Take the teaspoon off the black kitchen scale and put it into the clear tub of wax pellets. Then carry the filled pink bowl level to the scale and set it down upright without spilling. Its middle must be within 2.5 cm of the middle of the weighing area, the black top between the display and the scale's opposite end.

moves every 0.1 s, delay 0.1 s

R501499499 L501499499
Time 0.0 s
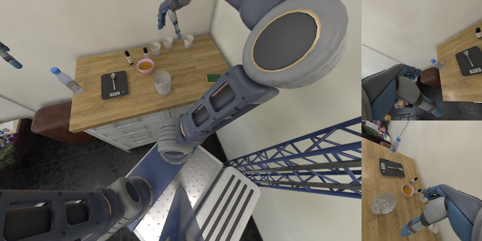C565 R489567382500600500423500564080t513490603i518589604m503590605r489590602e540526292 L385551325500600500577500436081t513510603i518411604m503411605r489410602e448513238

Re508505503
Re519513509
Re525519514
Re526521516
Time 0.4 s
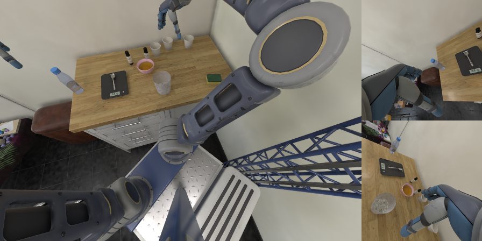C565 R489567382500600500423500564080t513490603i518589604m503590605r489590602e547531296 L385551325500600500577500436081t513510603i518411604m503411605r489410602e448513239

Re525522518
Re523524520
Re521526522
R500499499t500501500i500499500m500499500r500499500e519527523
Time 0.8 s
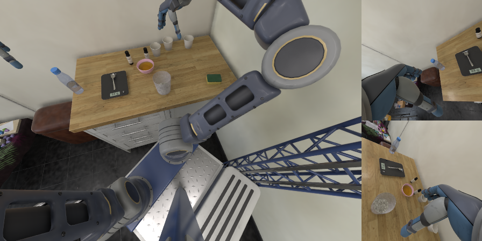C565 R489567382500600500423500564080t513490603i518589604m503590605r489590602e555538302 L385551325500600500577500436081t513510603i518411604m503411605r489410602e448513239

R494502497502497500500t500512501i500488501m500488500r500488500e513521519
R484507495505494499500t500511501i500486501e505511512
R474511494508490498500t500514501i500487501m500488500r500489500
R467515492510487498500t500512500i500489500m500488500r500489500
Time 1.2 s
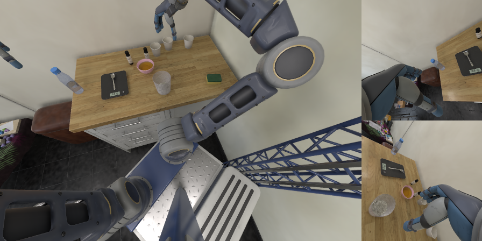C565 R482570381501600507418497556063t513501605i518575606m503578605r490578602e560547311 L385551325500600500577500436081t513510603i518411604m503411605r489410602e448513238

R464517491511486498500t500512500i500489500m500488500r500488500
R462517491511485498500t500511500i500490500m500488500r500488500
R461518492511485498500t500506500i500499500m500499500r500494500
R460520493512485498500t501517497i500492499m500496499r500495500e489499519
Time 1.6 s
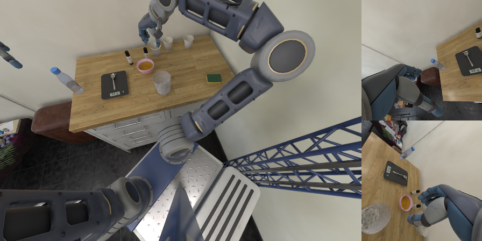C565 R468577379502598522408493539039t513513605i518565606m503566605r490566602e558547315 L385551325500600500577500436081t513510603i518411604m503411605r489410602e448513239

R459521494512485498500t500501500i500497500m500499500e485498522
R458522496511485498500t501512497i500489498m500493499r500498500
R456524498511485498500t500495501i500501500m500498500
R454526499511486498500
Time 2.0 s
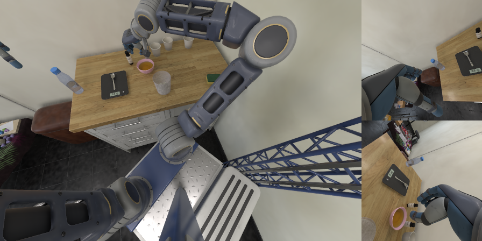C565 R449587378498592538401492515025t513523603i518558605m503562605r490563602e551545324 L385551325500600500577500436081t513510603i518411604m503411605r489410602e448513238

R454527501511487498500e463488523
R456527505510488499500
R457528508508489499500i500501500
R457529510507490499500e454495525
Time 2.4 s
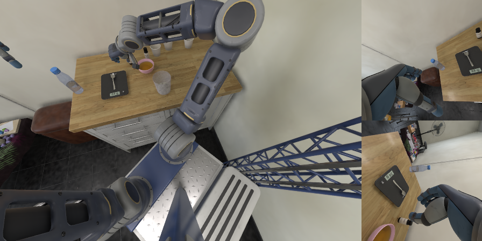C565 R428599380492586551400494494032t513517604i518562605m503563605r490563602e535540334 L385551325500600500577500436081t513510603i518411604m503411605r489410602e448513238

R458529512507492499500e456505529
R460529515506494499500
R460530517505494499500
R460530517504494500500
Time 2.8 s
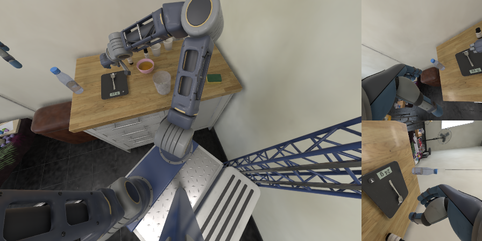C565 R409612386487581558402497482033t513517605i518562605m503563605r490563602e516542347 L385551325500600500577500436081t513510603i518411604m503411605r489410602e448513238

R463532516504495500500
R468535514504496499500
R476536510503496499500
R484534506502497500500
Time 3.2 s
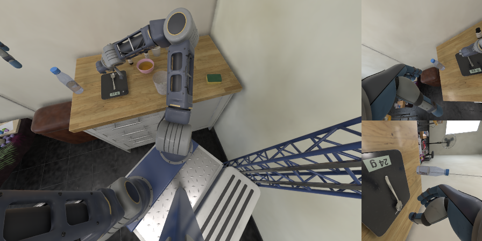C565 R392630394483578561404500474033t513517605i518562605m503563605r490563602e499562364 L385551325500600500577500436081t513510603i518411604m503411605r489410602e448513238

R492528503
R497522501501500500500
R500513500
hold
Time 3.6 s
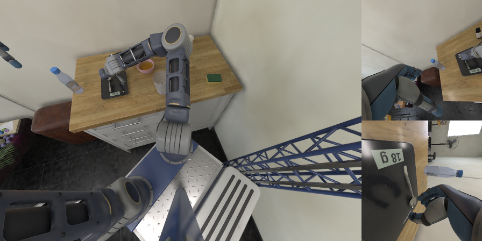C565 R390640395483577562404500473033t513517605i518562605m503563605r490563602e497571369 L385551325500600500577500436081t513510603i518411604m503411605r489410602e448513238

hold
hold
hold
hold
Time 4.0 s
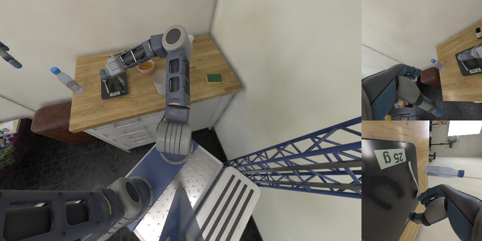C565 R390640395483577562404500473033t513517605i518562605m503563605r490563602e498573369 L385551325500600500577500436081t513510603i518411604m503411605r489410602e448513238

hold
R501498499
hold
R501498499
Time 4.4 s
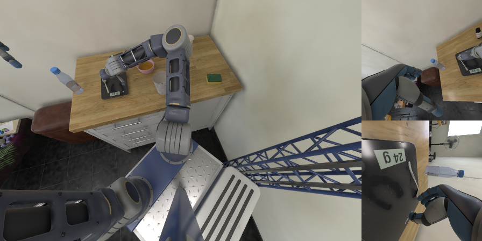C565 R390640395483577562404500473033t513517605i518562605m503563605r490563602e498573369 L385551325500600500577500436081t513510603i518411604m503411605r489410602e448513238

hold
hold
R494499494500496500500
R486499488500493500500
R482499485500491501500e490510504
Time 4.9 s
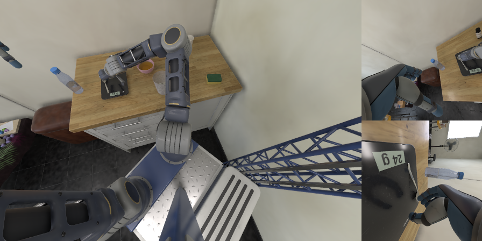C565 R387640393479577561405500468033t513517605i518562605m503563605r490563602e495572369 L385551325500600500577500436081t513510603i518411604m503411605r489410602e448513238

R481500484500490500500e496530510
R484500486500492500500e499541512
R489500490500494500500e500538509
R495499494e500521504
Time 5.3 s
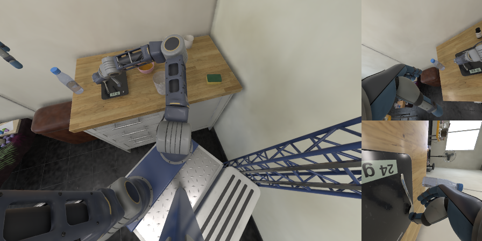C565 R380640387473577558410500457033t513517605i518562605m503563605r490563602e494583372 L385551325500600500577500436081t513510603i518411604m503411605r489410602e448513238

Re500507501
hold
hold
R500506500t500505500i500495500m500496500r500495500e500511502
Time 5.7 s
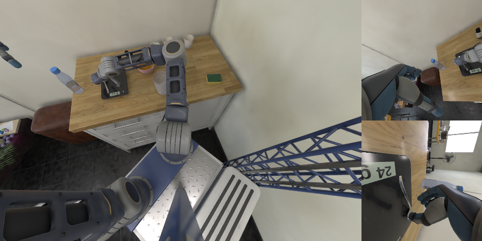C565 R379640387472577557410500456033t513517605i518562605m503563605r490563602e494588374 L385551325500600500577500436081t513510603i518411604m503411605r489410602e448513238

R500513500e500521503
R500513500t500505500i500495500m500496500r500494500
R501510500t500504500i500495500m500496500r500494500
R501505499t500504500i500495500m500496500r500494500
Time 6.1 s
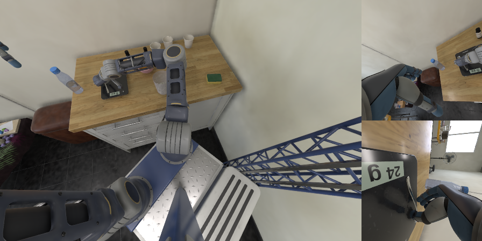C565 R379645387472577557410500456022t513522605i518556605m503558605r490556602e494594374 L385550325500600500577500436081t513510603i518411604m503411605r489410602e448513238

Rt499504500i500495500m500496500r500494500
R502501500500500500500t499504500i500495500m500496500r500494500
R502501500t500504500i500494500m500496500r500494500
Rt500505500i500493499m500496500r500494500
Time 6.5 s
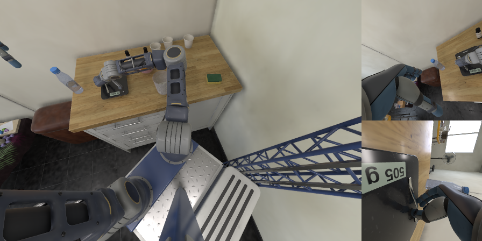C565 R379645387471577557411499455014t512527605i517553606m503553605r490549603e495595375 L385551325500600500577500436081t513510603i518411604m503411605r489410602e448513238

Rt500505500i501493499m500496500r500494500
Rt500505500i501493499m500496500r500495500
Rt500505500i501494500m500495500
Rt500505500i500494500m500495500
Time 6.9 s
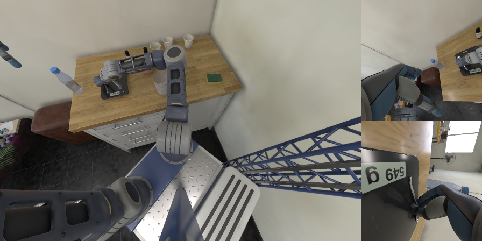C565 R379645387471577557411499455003t513532605i518548606m503548605r489543603e495595375 L385551325500600500577500436081t513510603i518411604m503411605r489410602e448513238

Rt500502500m500495500
R501500500t500500499i500499499m500495500
R500492500t501507498i500494498m500500499r500497500e499497500
R501480500t502513496i500493497e500488499
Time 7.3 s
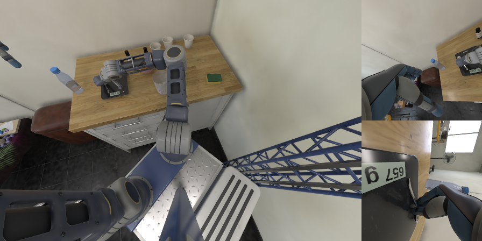C565 R379645387471577557410500456001t512531605i518546606m503544605r490542603e495595375 L385551325500600500577500436081t513510603i518411604m503411605r489410602e448513238

R508467499499501499500t501512496e505461494
R517460498497502499500t501508497i499495498m500499499e511440487
R531463497494503498500i499496499m500497499e524448485
R543470496491504498500m500498499
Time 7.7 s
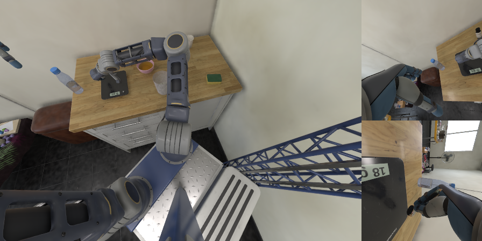C565 R386630386474580554409499458000t513537604i518543605m503546605r490539603e501575370 L385551325500600500577500436081t513510603i518411604m503411605r489410602e448513238

R548475496490505497500t501506498
R549477496490505497500t501508497i499494497m500498499
R550479496490505497500t501509497i499493497
R551480496489506497500
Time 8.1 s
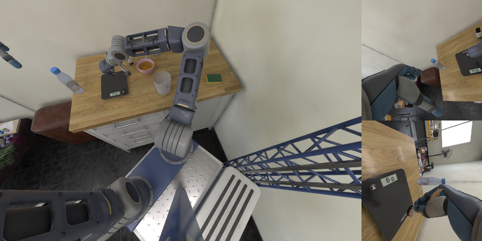C565 R405621385480587545407497465000t512537604i517543605m503546605r490539603e515569365 L385551325500600500577500436081t513510603i518411604m503411605r489410602e448513238

R551482496489506497500e543503485
R551484496489505497500e541507484
R552486496489505497500e539507482
R552487496490505496500m501497499e537504479
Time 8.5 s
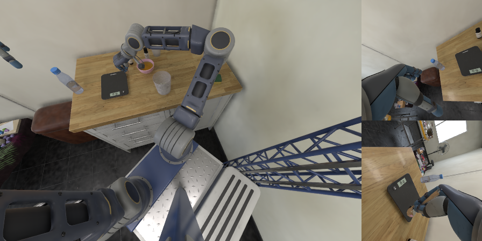C565 R431613382489595529403496474000t512537604i517543605m503546605r490539603e539570356 L385551325500600500577500436081t513510603i518411604m503411605r489410602e448513238

R553488496490505496500e534494473
R553489496489506497500e532494471
R552489496489506497500t502508497i500494498m500498499
R550491497489505497500t501506497i500495498
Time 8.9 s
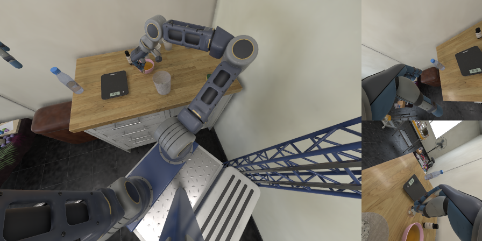C565 R452609381494599516402497482000t512537604i517543605m503546605r490539603e550569347 L385551325500600500577500436081t513510603i518411604m503411605r489410602e448513238

R544493497491505497500t502508497i500494498
R537494497493504497500t501506498i499495498e515492478
R529495497494503498500t501503499i499497499m500499500e510490481
R521497498495502499500
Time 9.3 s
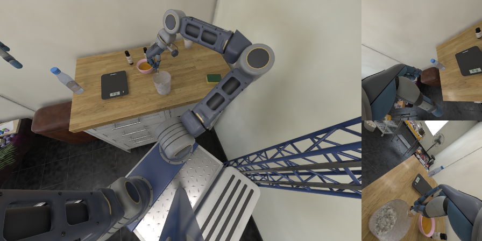C565 R470606379499600503401499489000t512537604i518543605m503546605r490539603e560569336 L385551325500600500577500436081t513510603i518411604m503411605r489410602e448513238

R512498499t501504499
Rt501505498i500496498
R500499499500500499500t501507498i500495498m501498499
hold
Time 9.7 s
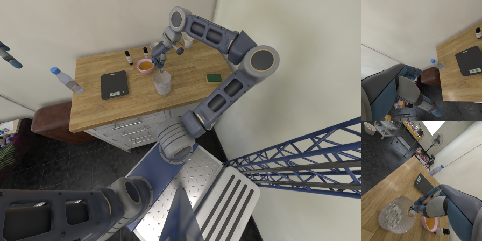C565 R474606379500600500400500490000t512536604i518543605m503546605r490539603e562568333 L385551325500600500577500436081t513510603i518411604m503411605r489410602e448513238

R500501499t501503499i500497499m500499499
R501509499
R500518500t501505498
R500527500t501504499m500499500e503508502
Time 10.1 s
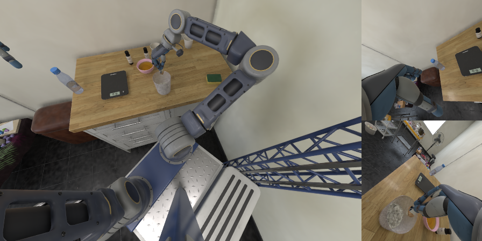C565 R474610379500600500400500490000t512536604i518543605m503546605r490539603e562570334 L385551325500600500577500436081t513510603i518411604m503411605r489410602e448513238

R500534500e501502500
R500535500e501503501
R500534499e500502502
R500529499e498498502
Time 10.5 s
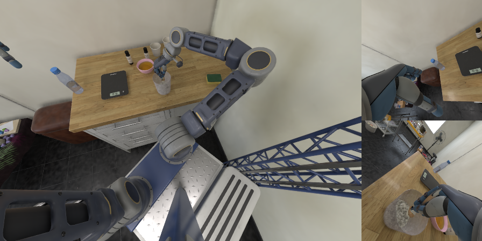C565 R474626380500600500400500490000t512536604i518543605m503546605r490539603e562571335 L385551325500600500577500436081t513510603i518411604m503411605r489410602e448513238

R501523499e499500502
R501517499
R500511498
R500505499
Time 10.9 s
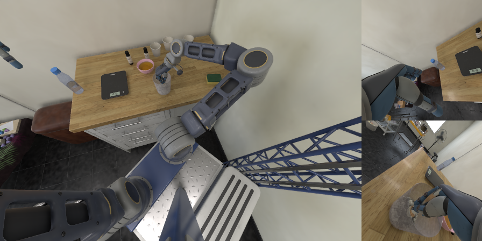C565 R474635379500600500400500490000t512536604i518543605m503546605r490539603e562572336 L385551325500600500577500436081t513510603i518411604m503411605r489410602e448513238

R501501499
hold
hold
hold
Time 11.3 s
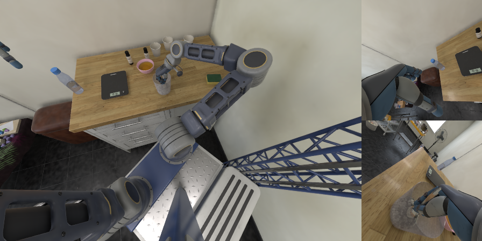C565 R474635379500600500400500490000t512536604i518543605m503546605r490539603e562573336 L385551325500600500577500436081t513510603i518411604m503411605r489410602e448513238

Rt501498499i499502500m500502500r500502500
Rt501497500
Rt501497500i499502500m500503500r500502500
Rt500494501i499502500m500501500r500502500
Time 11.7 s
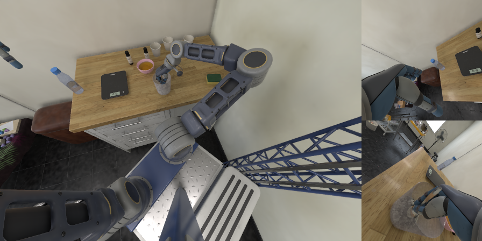C565 R474635379500600500400500490000t513534604i517545605m503548605r490541603e562572336 L385551325500600500577500436081t513510603i518411604m503411605r489410602e448513238

Rt500494500i499502500r500502500
Rt500494500i500502500r500502500
Rt499494500i500502500r500502500
Rt499492501i500502500r500502500
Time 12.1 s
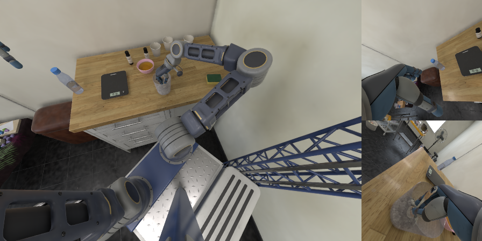C565 R474635379500600500400500490007t513528604i517547605m503548605r490543602e562572336 L385551325500600500577500436081t513510603i518411604m503411605r489410602e448513238

Rt499492501i500502500r500502500
Rt499492500i500502500r500502500
Rt499493500i500502500r500502500
Ri500502500r500502500
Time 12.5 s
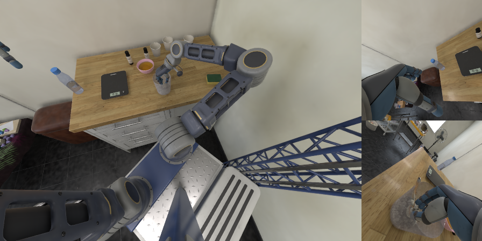C565 R474635379500600500400500490018t511518605i517550605m503548605r490545602e562572336 L385551325500600500577500436081t513510603i518411604m503411605r489410602e448513238

Ri500502500r500502500
Rt500499500i500502500r500502500
Ri500502500
Rt500501500i500504500
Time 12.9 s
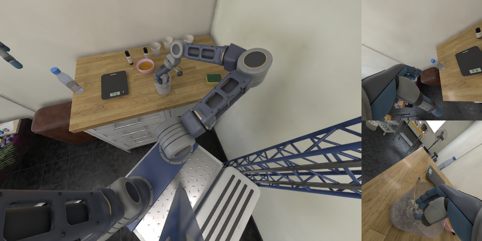C565 R474635379500600500400500490021t511516605i517552605m503548605r490548602e562572336 L385551325500600500577500436081t513510603i518411604m503411605r489410602e448513238

R500496499i500506500
R500491499i501506500
R501483499i501507500
R501474499i501508500
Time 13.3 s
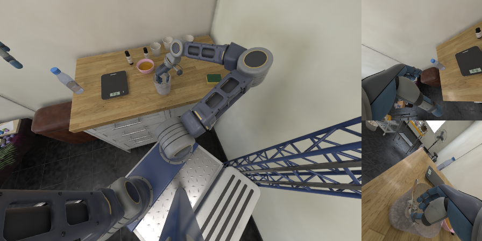C565 R474633379500600500400500490023t511517605i517558605m503548605r490548602e562572336 L385551325500600500577500436081t513510603i518411604m503411605r489410602e448513238

R500464499i500508500
R500456499i500505500
R495460508500500501500
R487472522500499503500
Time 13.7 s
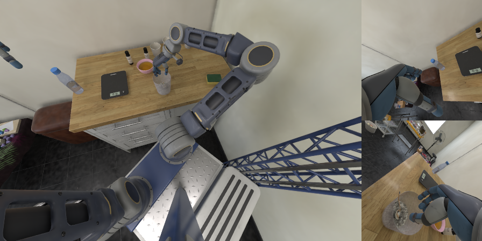C565 R473615381500600500400500490027t511517605i518566605m503548605r490548602e560564333 L385551325500600500577500436081t513510603i518411604m503411605r489410602e448513238

R480488533499498504500
R477502539499498505500
R476510542500498505500
R475512542500498505500
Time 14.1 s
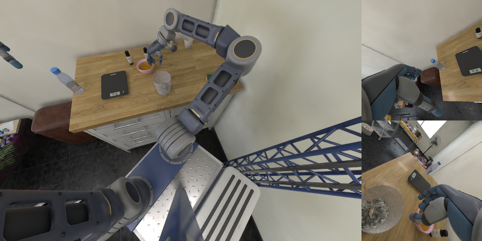C565 R464613395494600499401494488027t511517605i518566605m503548605r490548602e552568344 L385551325500600500577500436081t513510603i518411604m503411605r489410602e448513238

R475512542500497505500e467519533
R475511541500497505500e463513529
R477513538500498504500e462509525
R481518533500499503500e466512521
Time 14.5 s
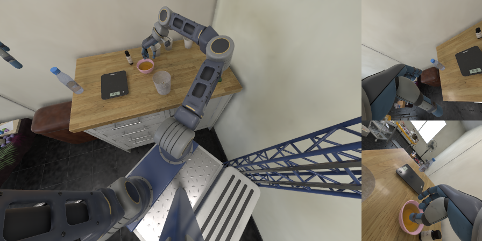C565 R453619414486599497402486483027t511517605i518566605m503548605r490548602e538576359 L385551325500600500577500436081t513510603i518411604m503411605r489410602e448513238

R486522524500499503500e475512514
R492524514e485513510
R496522507501500501500e492509506
R499519502e496504503
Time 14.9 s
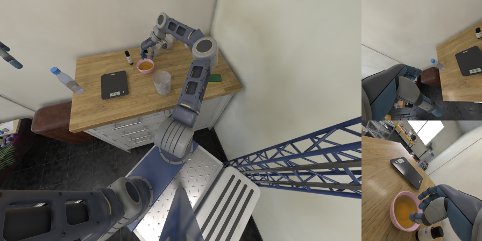C565 R447629424483598496403483482027t511517605i518566605m503548605r490548602e526582366 L385551325500600500577500436081t513510603i518411604m503411605r489410602e448513238

R500511499e498500501
R501504499
R501500499
hold
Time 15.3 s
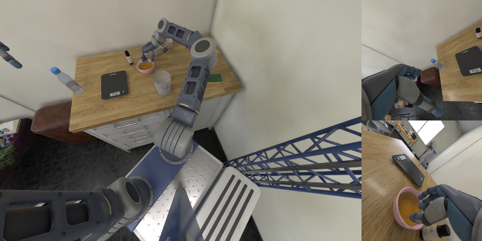C565 R447634424483598497403483482027t511517605i518566605m503548605r490548602e525583367 L385551325500600500577500436081t513510603i518411604m503411605r489410602e448513238

hold
Rt499492500i500493500m501490495r501491496
Rt497483500i501495501m501490494r501490495
Ri501488498m501490494r501490495
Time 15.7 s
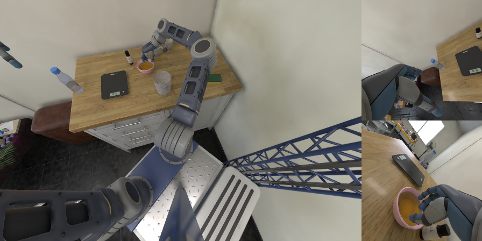C565 R447634424483598497403483482027t510514605i518563605m504543603r490544601e525582367 L385551325500600500577500436081t513510603i518411604m503411605r489410602e448513238

Rt498487499i501489497m500494495r501494496
Ri500489497m500496495r501496496
Ri499489496m500497496
Ri499490496m500498497r500498497
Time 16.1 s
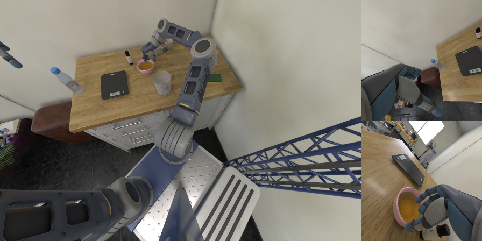C565 R447633424483598497403483482032t508498604i519550603m504535596r491535595e525582367 L385551325500600500577500436081t513510603i518411604m503411605r489410602e448513238

Ri499490495m500498496r500498497
Ri499490494
Ri499491494m500499497r500499497
Ri499491493r500499497
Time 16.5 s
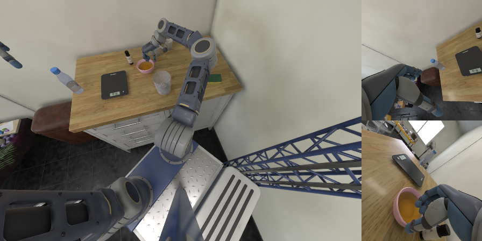C565 R447633424483598497403483482025t508498604i517538596m504533591r491533592e525582367 L385551325500600500577500436081t513510603i518411604m503411605r489410602e448513238

Ri499493494
R500500499i500495495
R500507499
R499515500
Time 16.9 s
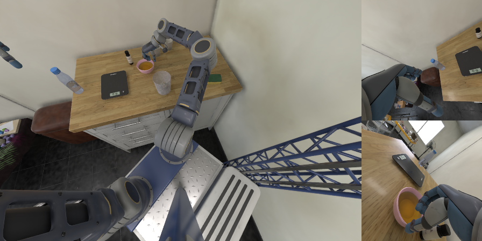C565 R447634424483598497403483482021t508498604i517529589m504533590r491532589e525583367 L385551325500600500577500436081t513510603i518411604m503411605r489410602e448513238

R499519500e497507503
R500520499e496504503
R501517499e497503502
R500512499e499505501
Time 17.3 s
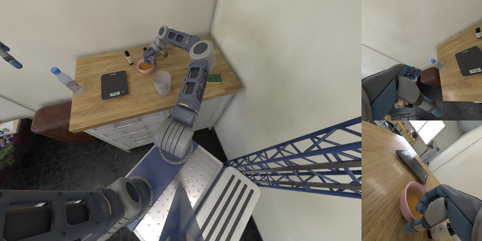C565 R447643424483598497403483482020t508498604i517529589m504533590r491532589e524585368 L385551325500600500577500436081t513510603i518411604m503411605r489410602e448513238

R500505499
hold
hold
hold
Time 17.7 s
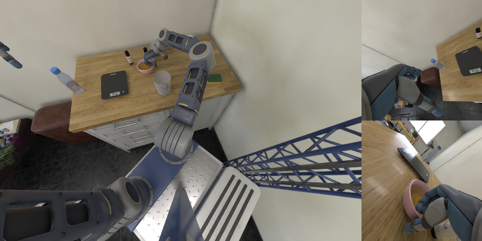C565 R447645424483598497403483482020t508498604i517529589m504533590r491532589e524587368 L385551325500600500577500436081t513510603i518411604m503411605r489410602e448513238

hold
hold
hold
hold
hold
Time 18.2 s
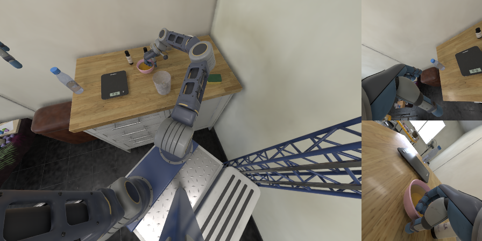C565 R447645425483598497403483482020t508498604i517529589m504533590r491532589e524587368 L385551325500600500577500436081t513510603i518411604m503411605r489410602e448513238

hold
hold
Rt501508501i499499497m501499498
Rt503522501
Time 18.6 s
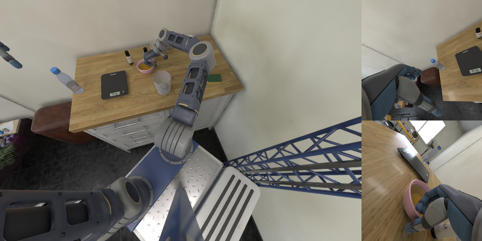C565 R447645425483598497403483482020t508498604i517529589m504533590r491532589e524587368 L385551325500600500577500436081t513510603i518411604m503411605r489410602e448513238

Rt502522501i500499496
Rt503524499i500499498
Rt503524496
Rt504527493i500497497
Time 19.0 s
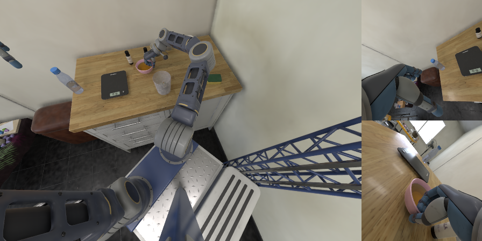C565 R447645425483598497403483482002t510516606i517529586m505532589r491532589e524587368 L385551325500600500577500436081t513510603i518411604m503411605r489410602e448513238

Rt504527492i500495495
Ri500494493r500497499
Rr501496499
Ri499495495r501494498
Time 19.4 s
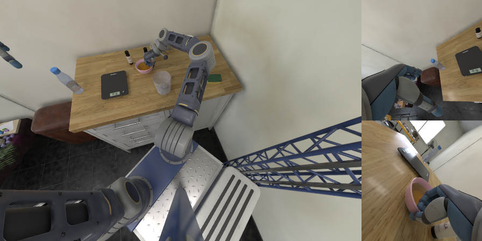C565 R447645424483599497403483482000t511519605i517530586m505532589r491534590e524587368 L385551325500600500577500436081t513510603i518411604m503411605r489410602e448513238

R501498499r501494496
hold
hold
R500491499
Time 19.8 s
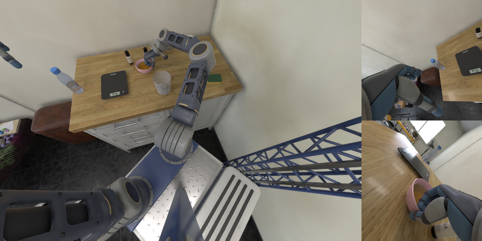C565 R447645424483599497403483482000t512519605i517531586m505532589r491532590e524587368 L385551325500600500577500436081t513510603i518411604m503411605r489410602e448513238

R500484499
R499477498
R497474496
R492481493
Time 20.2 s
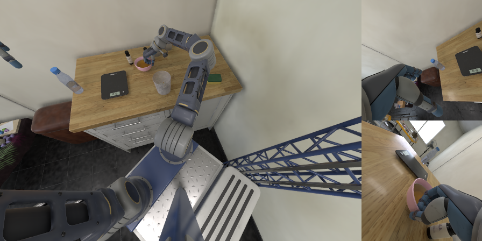C565 R446638424483599497403483482000t512519605i517531586m505532589r492532590e524582367 L385551325500600500577500436081t513510603i518411604m503411605r489410602e448513238

R485491489
R476497483
R469497478
R463497475
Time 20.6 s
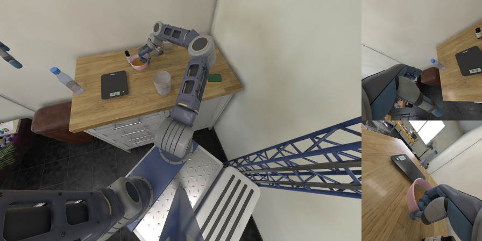C565 R440635420483599497403483482000t513519605i517531586m505532589r492532590e523579367 L385551325500600500577500436081t513510603i518411604m503411605r489410602e448513238

R459498472
R458498471
R459498472e477488502
R461498473e476488501
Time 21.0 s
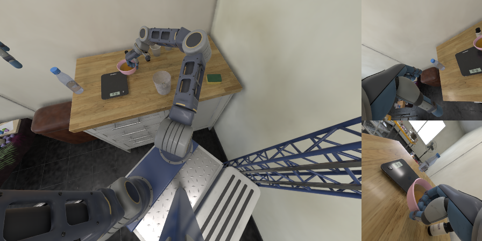C565 R420635407483599497403483482000t513519605i517532586m505532589r492532590e513574368 L385551325500600500577500436081t513510603i518411604m503411605r489410602e448513238

R464498475e477491501
R469499478e479494501
R474500481
R481506486
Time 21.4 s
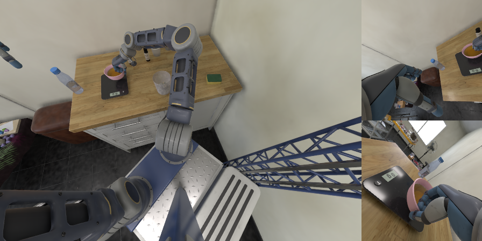C565 R406635398483599497403483482000t513519605i517532586m505532589r492532590e506571368 L385551325500600500577500436081t513510603i518411604m503411605r489410602e448513238

R487511490
R492510494
R496506497
R500503499
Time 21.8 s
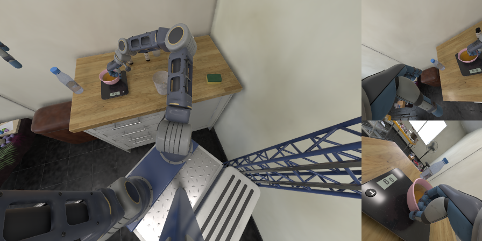C565 R399639393483599497403483482000t513519605i517532586m505532589r492532590e501572369 L385551325500600500577500436081t513510603i518411604m503411605r489410602e448513238

R501502499
hold
hold
hold
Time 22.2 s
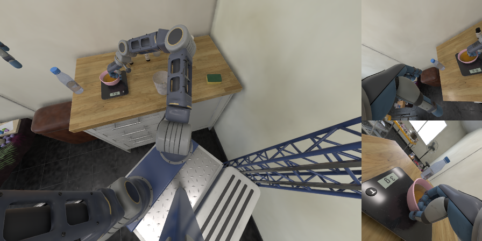C565 R399641393483599497403483482000t513519605i517532586m505532589r492532590e500573369 L385551325500600500577500436081t513510603i518411604m503411605r489410602e448513238

hold
Rt498486500i500499500r500501499
Rt497477499r500502499
Rt497476498r499503499
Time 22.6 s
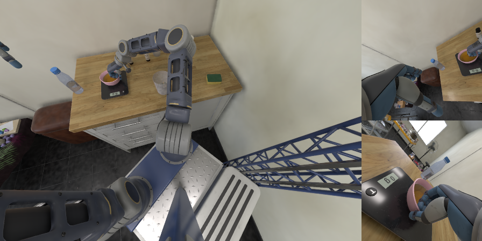C565 R399641393483599497403483482001t513518605i517531586m505532589r492532589e501572369 L385551325500600500577500436081t513510603i518411604m503411605r489410602e448513238

R500500499t497480497i500501500r500501500
Rt498489498
Rt499498500r500499501
R501499499t501503501
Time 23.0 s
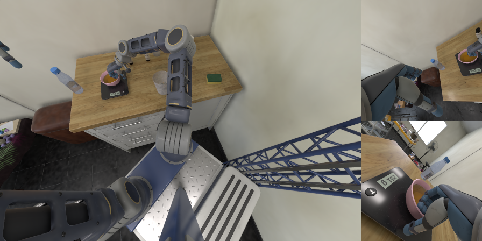C565 R399641393483598497403483482027t509491603i517531586m505532589r492533589e500573369 L385551325500600500577500436081t513510603i518411604m503411605r489410602e448513238

Rt501505501r500499500
hold
Rt500502500
hold
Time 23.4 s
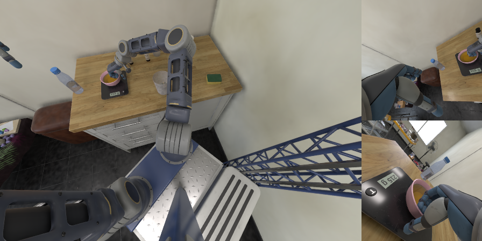C565 R399641393483598497403483482023t510496604i517532586m505532589r491533589e501573369 L385551325500600500577500436081t513510603i518411604m503411605r489410602e448513238

hold
R500497499t501503500i500503503m499502502r500503502
R499490499t503500500i502542519m498534516r498536514
R498481499t503492499i502555518m499551517r498550514
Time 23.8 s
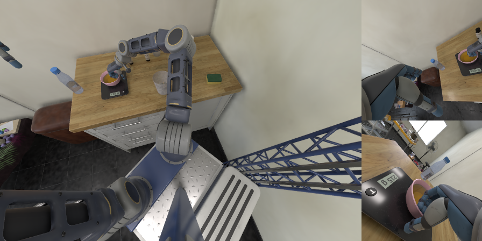C565 R399640393483598497403483482022t510498604i517534588m504533590r491534590e500572369 L385551325500600500577500436081t513510603i518411604m503411605r489410602e448513238

R500470499
R503462499r499528500
R511458501i498508498m500515499r500513498
R517459502m500509499r500508498
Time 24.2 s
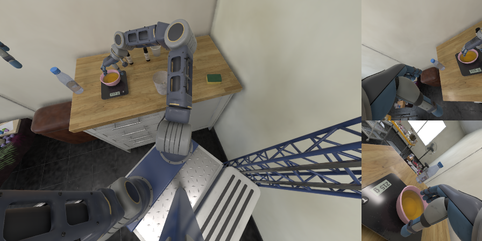C565 R399629393483598497403483482080t512490603i519586605m504581606r490582604e501566367 L385551325500600500577500436081t513510603i518411604m503411605r489410602e448513238

R518464503
R517469502
R514475501e508487492
R510482501
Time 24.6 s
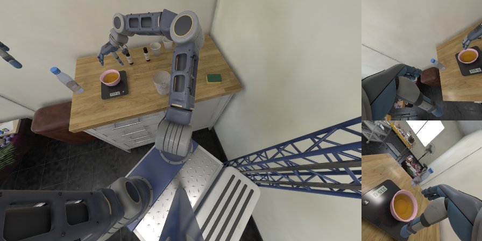C565 R406613395483598497403483482080t513489603i518589604m504590605r490590602e507559362 L385551325500600500577500436081t513510603i518411604m503411605r489410602e448513238

R505490500
hold
hold
R501499499
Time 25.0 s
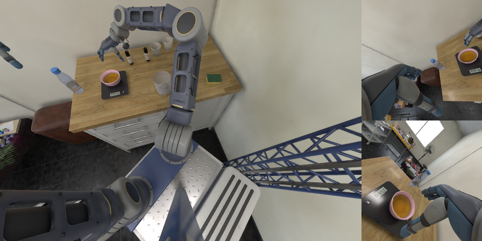C565 R408609395483598497403483482080t513489603i518589604m504590605r490590602e509557360 L385551325500600500577500436081t513510603i518411604m503411605r489410602e448513238

hold
hold
hold
hold
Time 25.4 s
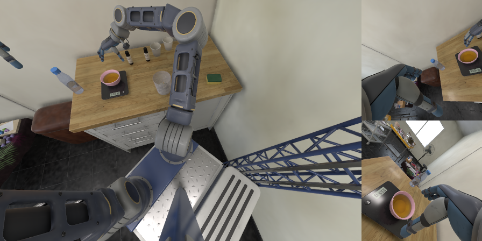C565 R408609395483598497403483482080t513489603i518589604m504590605r490590602e509557360 L385551325500600500577500436081t513510603i518411604m503411605r489410602e448513238

hold
hold
hold
hold
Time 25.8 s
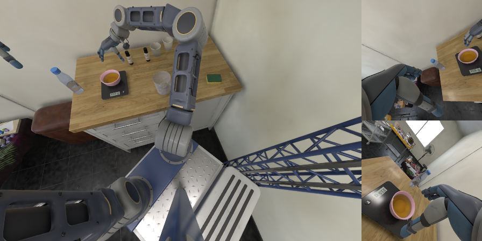C565 R408609395483598497403483482080t513489603i518589604m504590605r490590602e509557360 L385551325500600500577500436081t513510603i518411604m503411605r489410602e448513238

hold
hold
hold
hold
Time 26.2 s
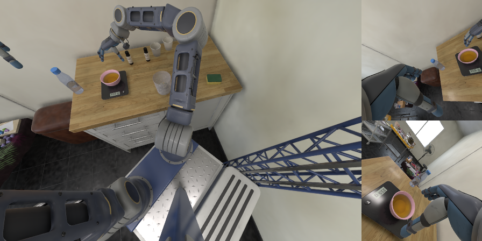C565 R408609395483598497403483482080t513489603i518589604m504590605r490590602e509557360 L385551325500600500577500436081t513510603i518411604m503411605r489410602e448513238

hold
hold
hold
hold
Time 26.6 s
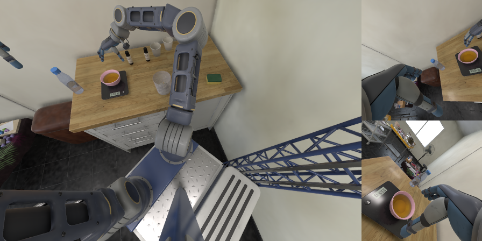C565 R408609395483598497403483482080t513489603i518589604m504590605r490590602e509557360 L385551325500600500577500436081t513510603i518411604m503411605r489410602e448513238

done
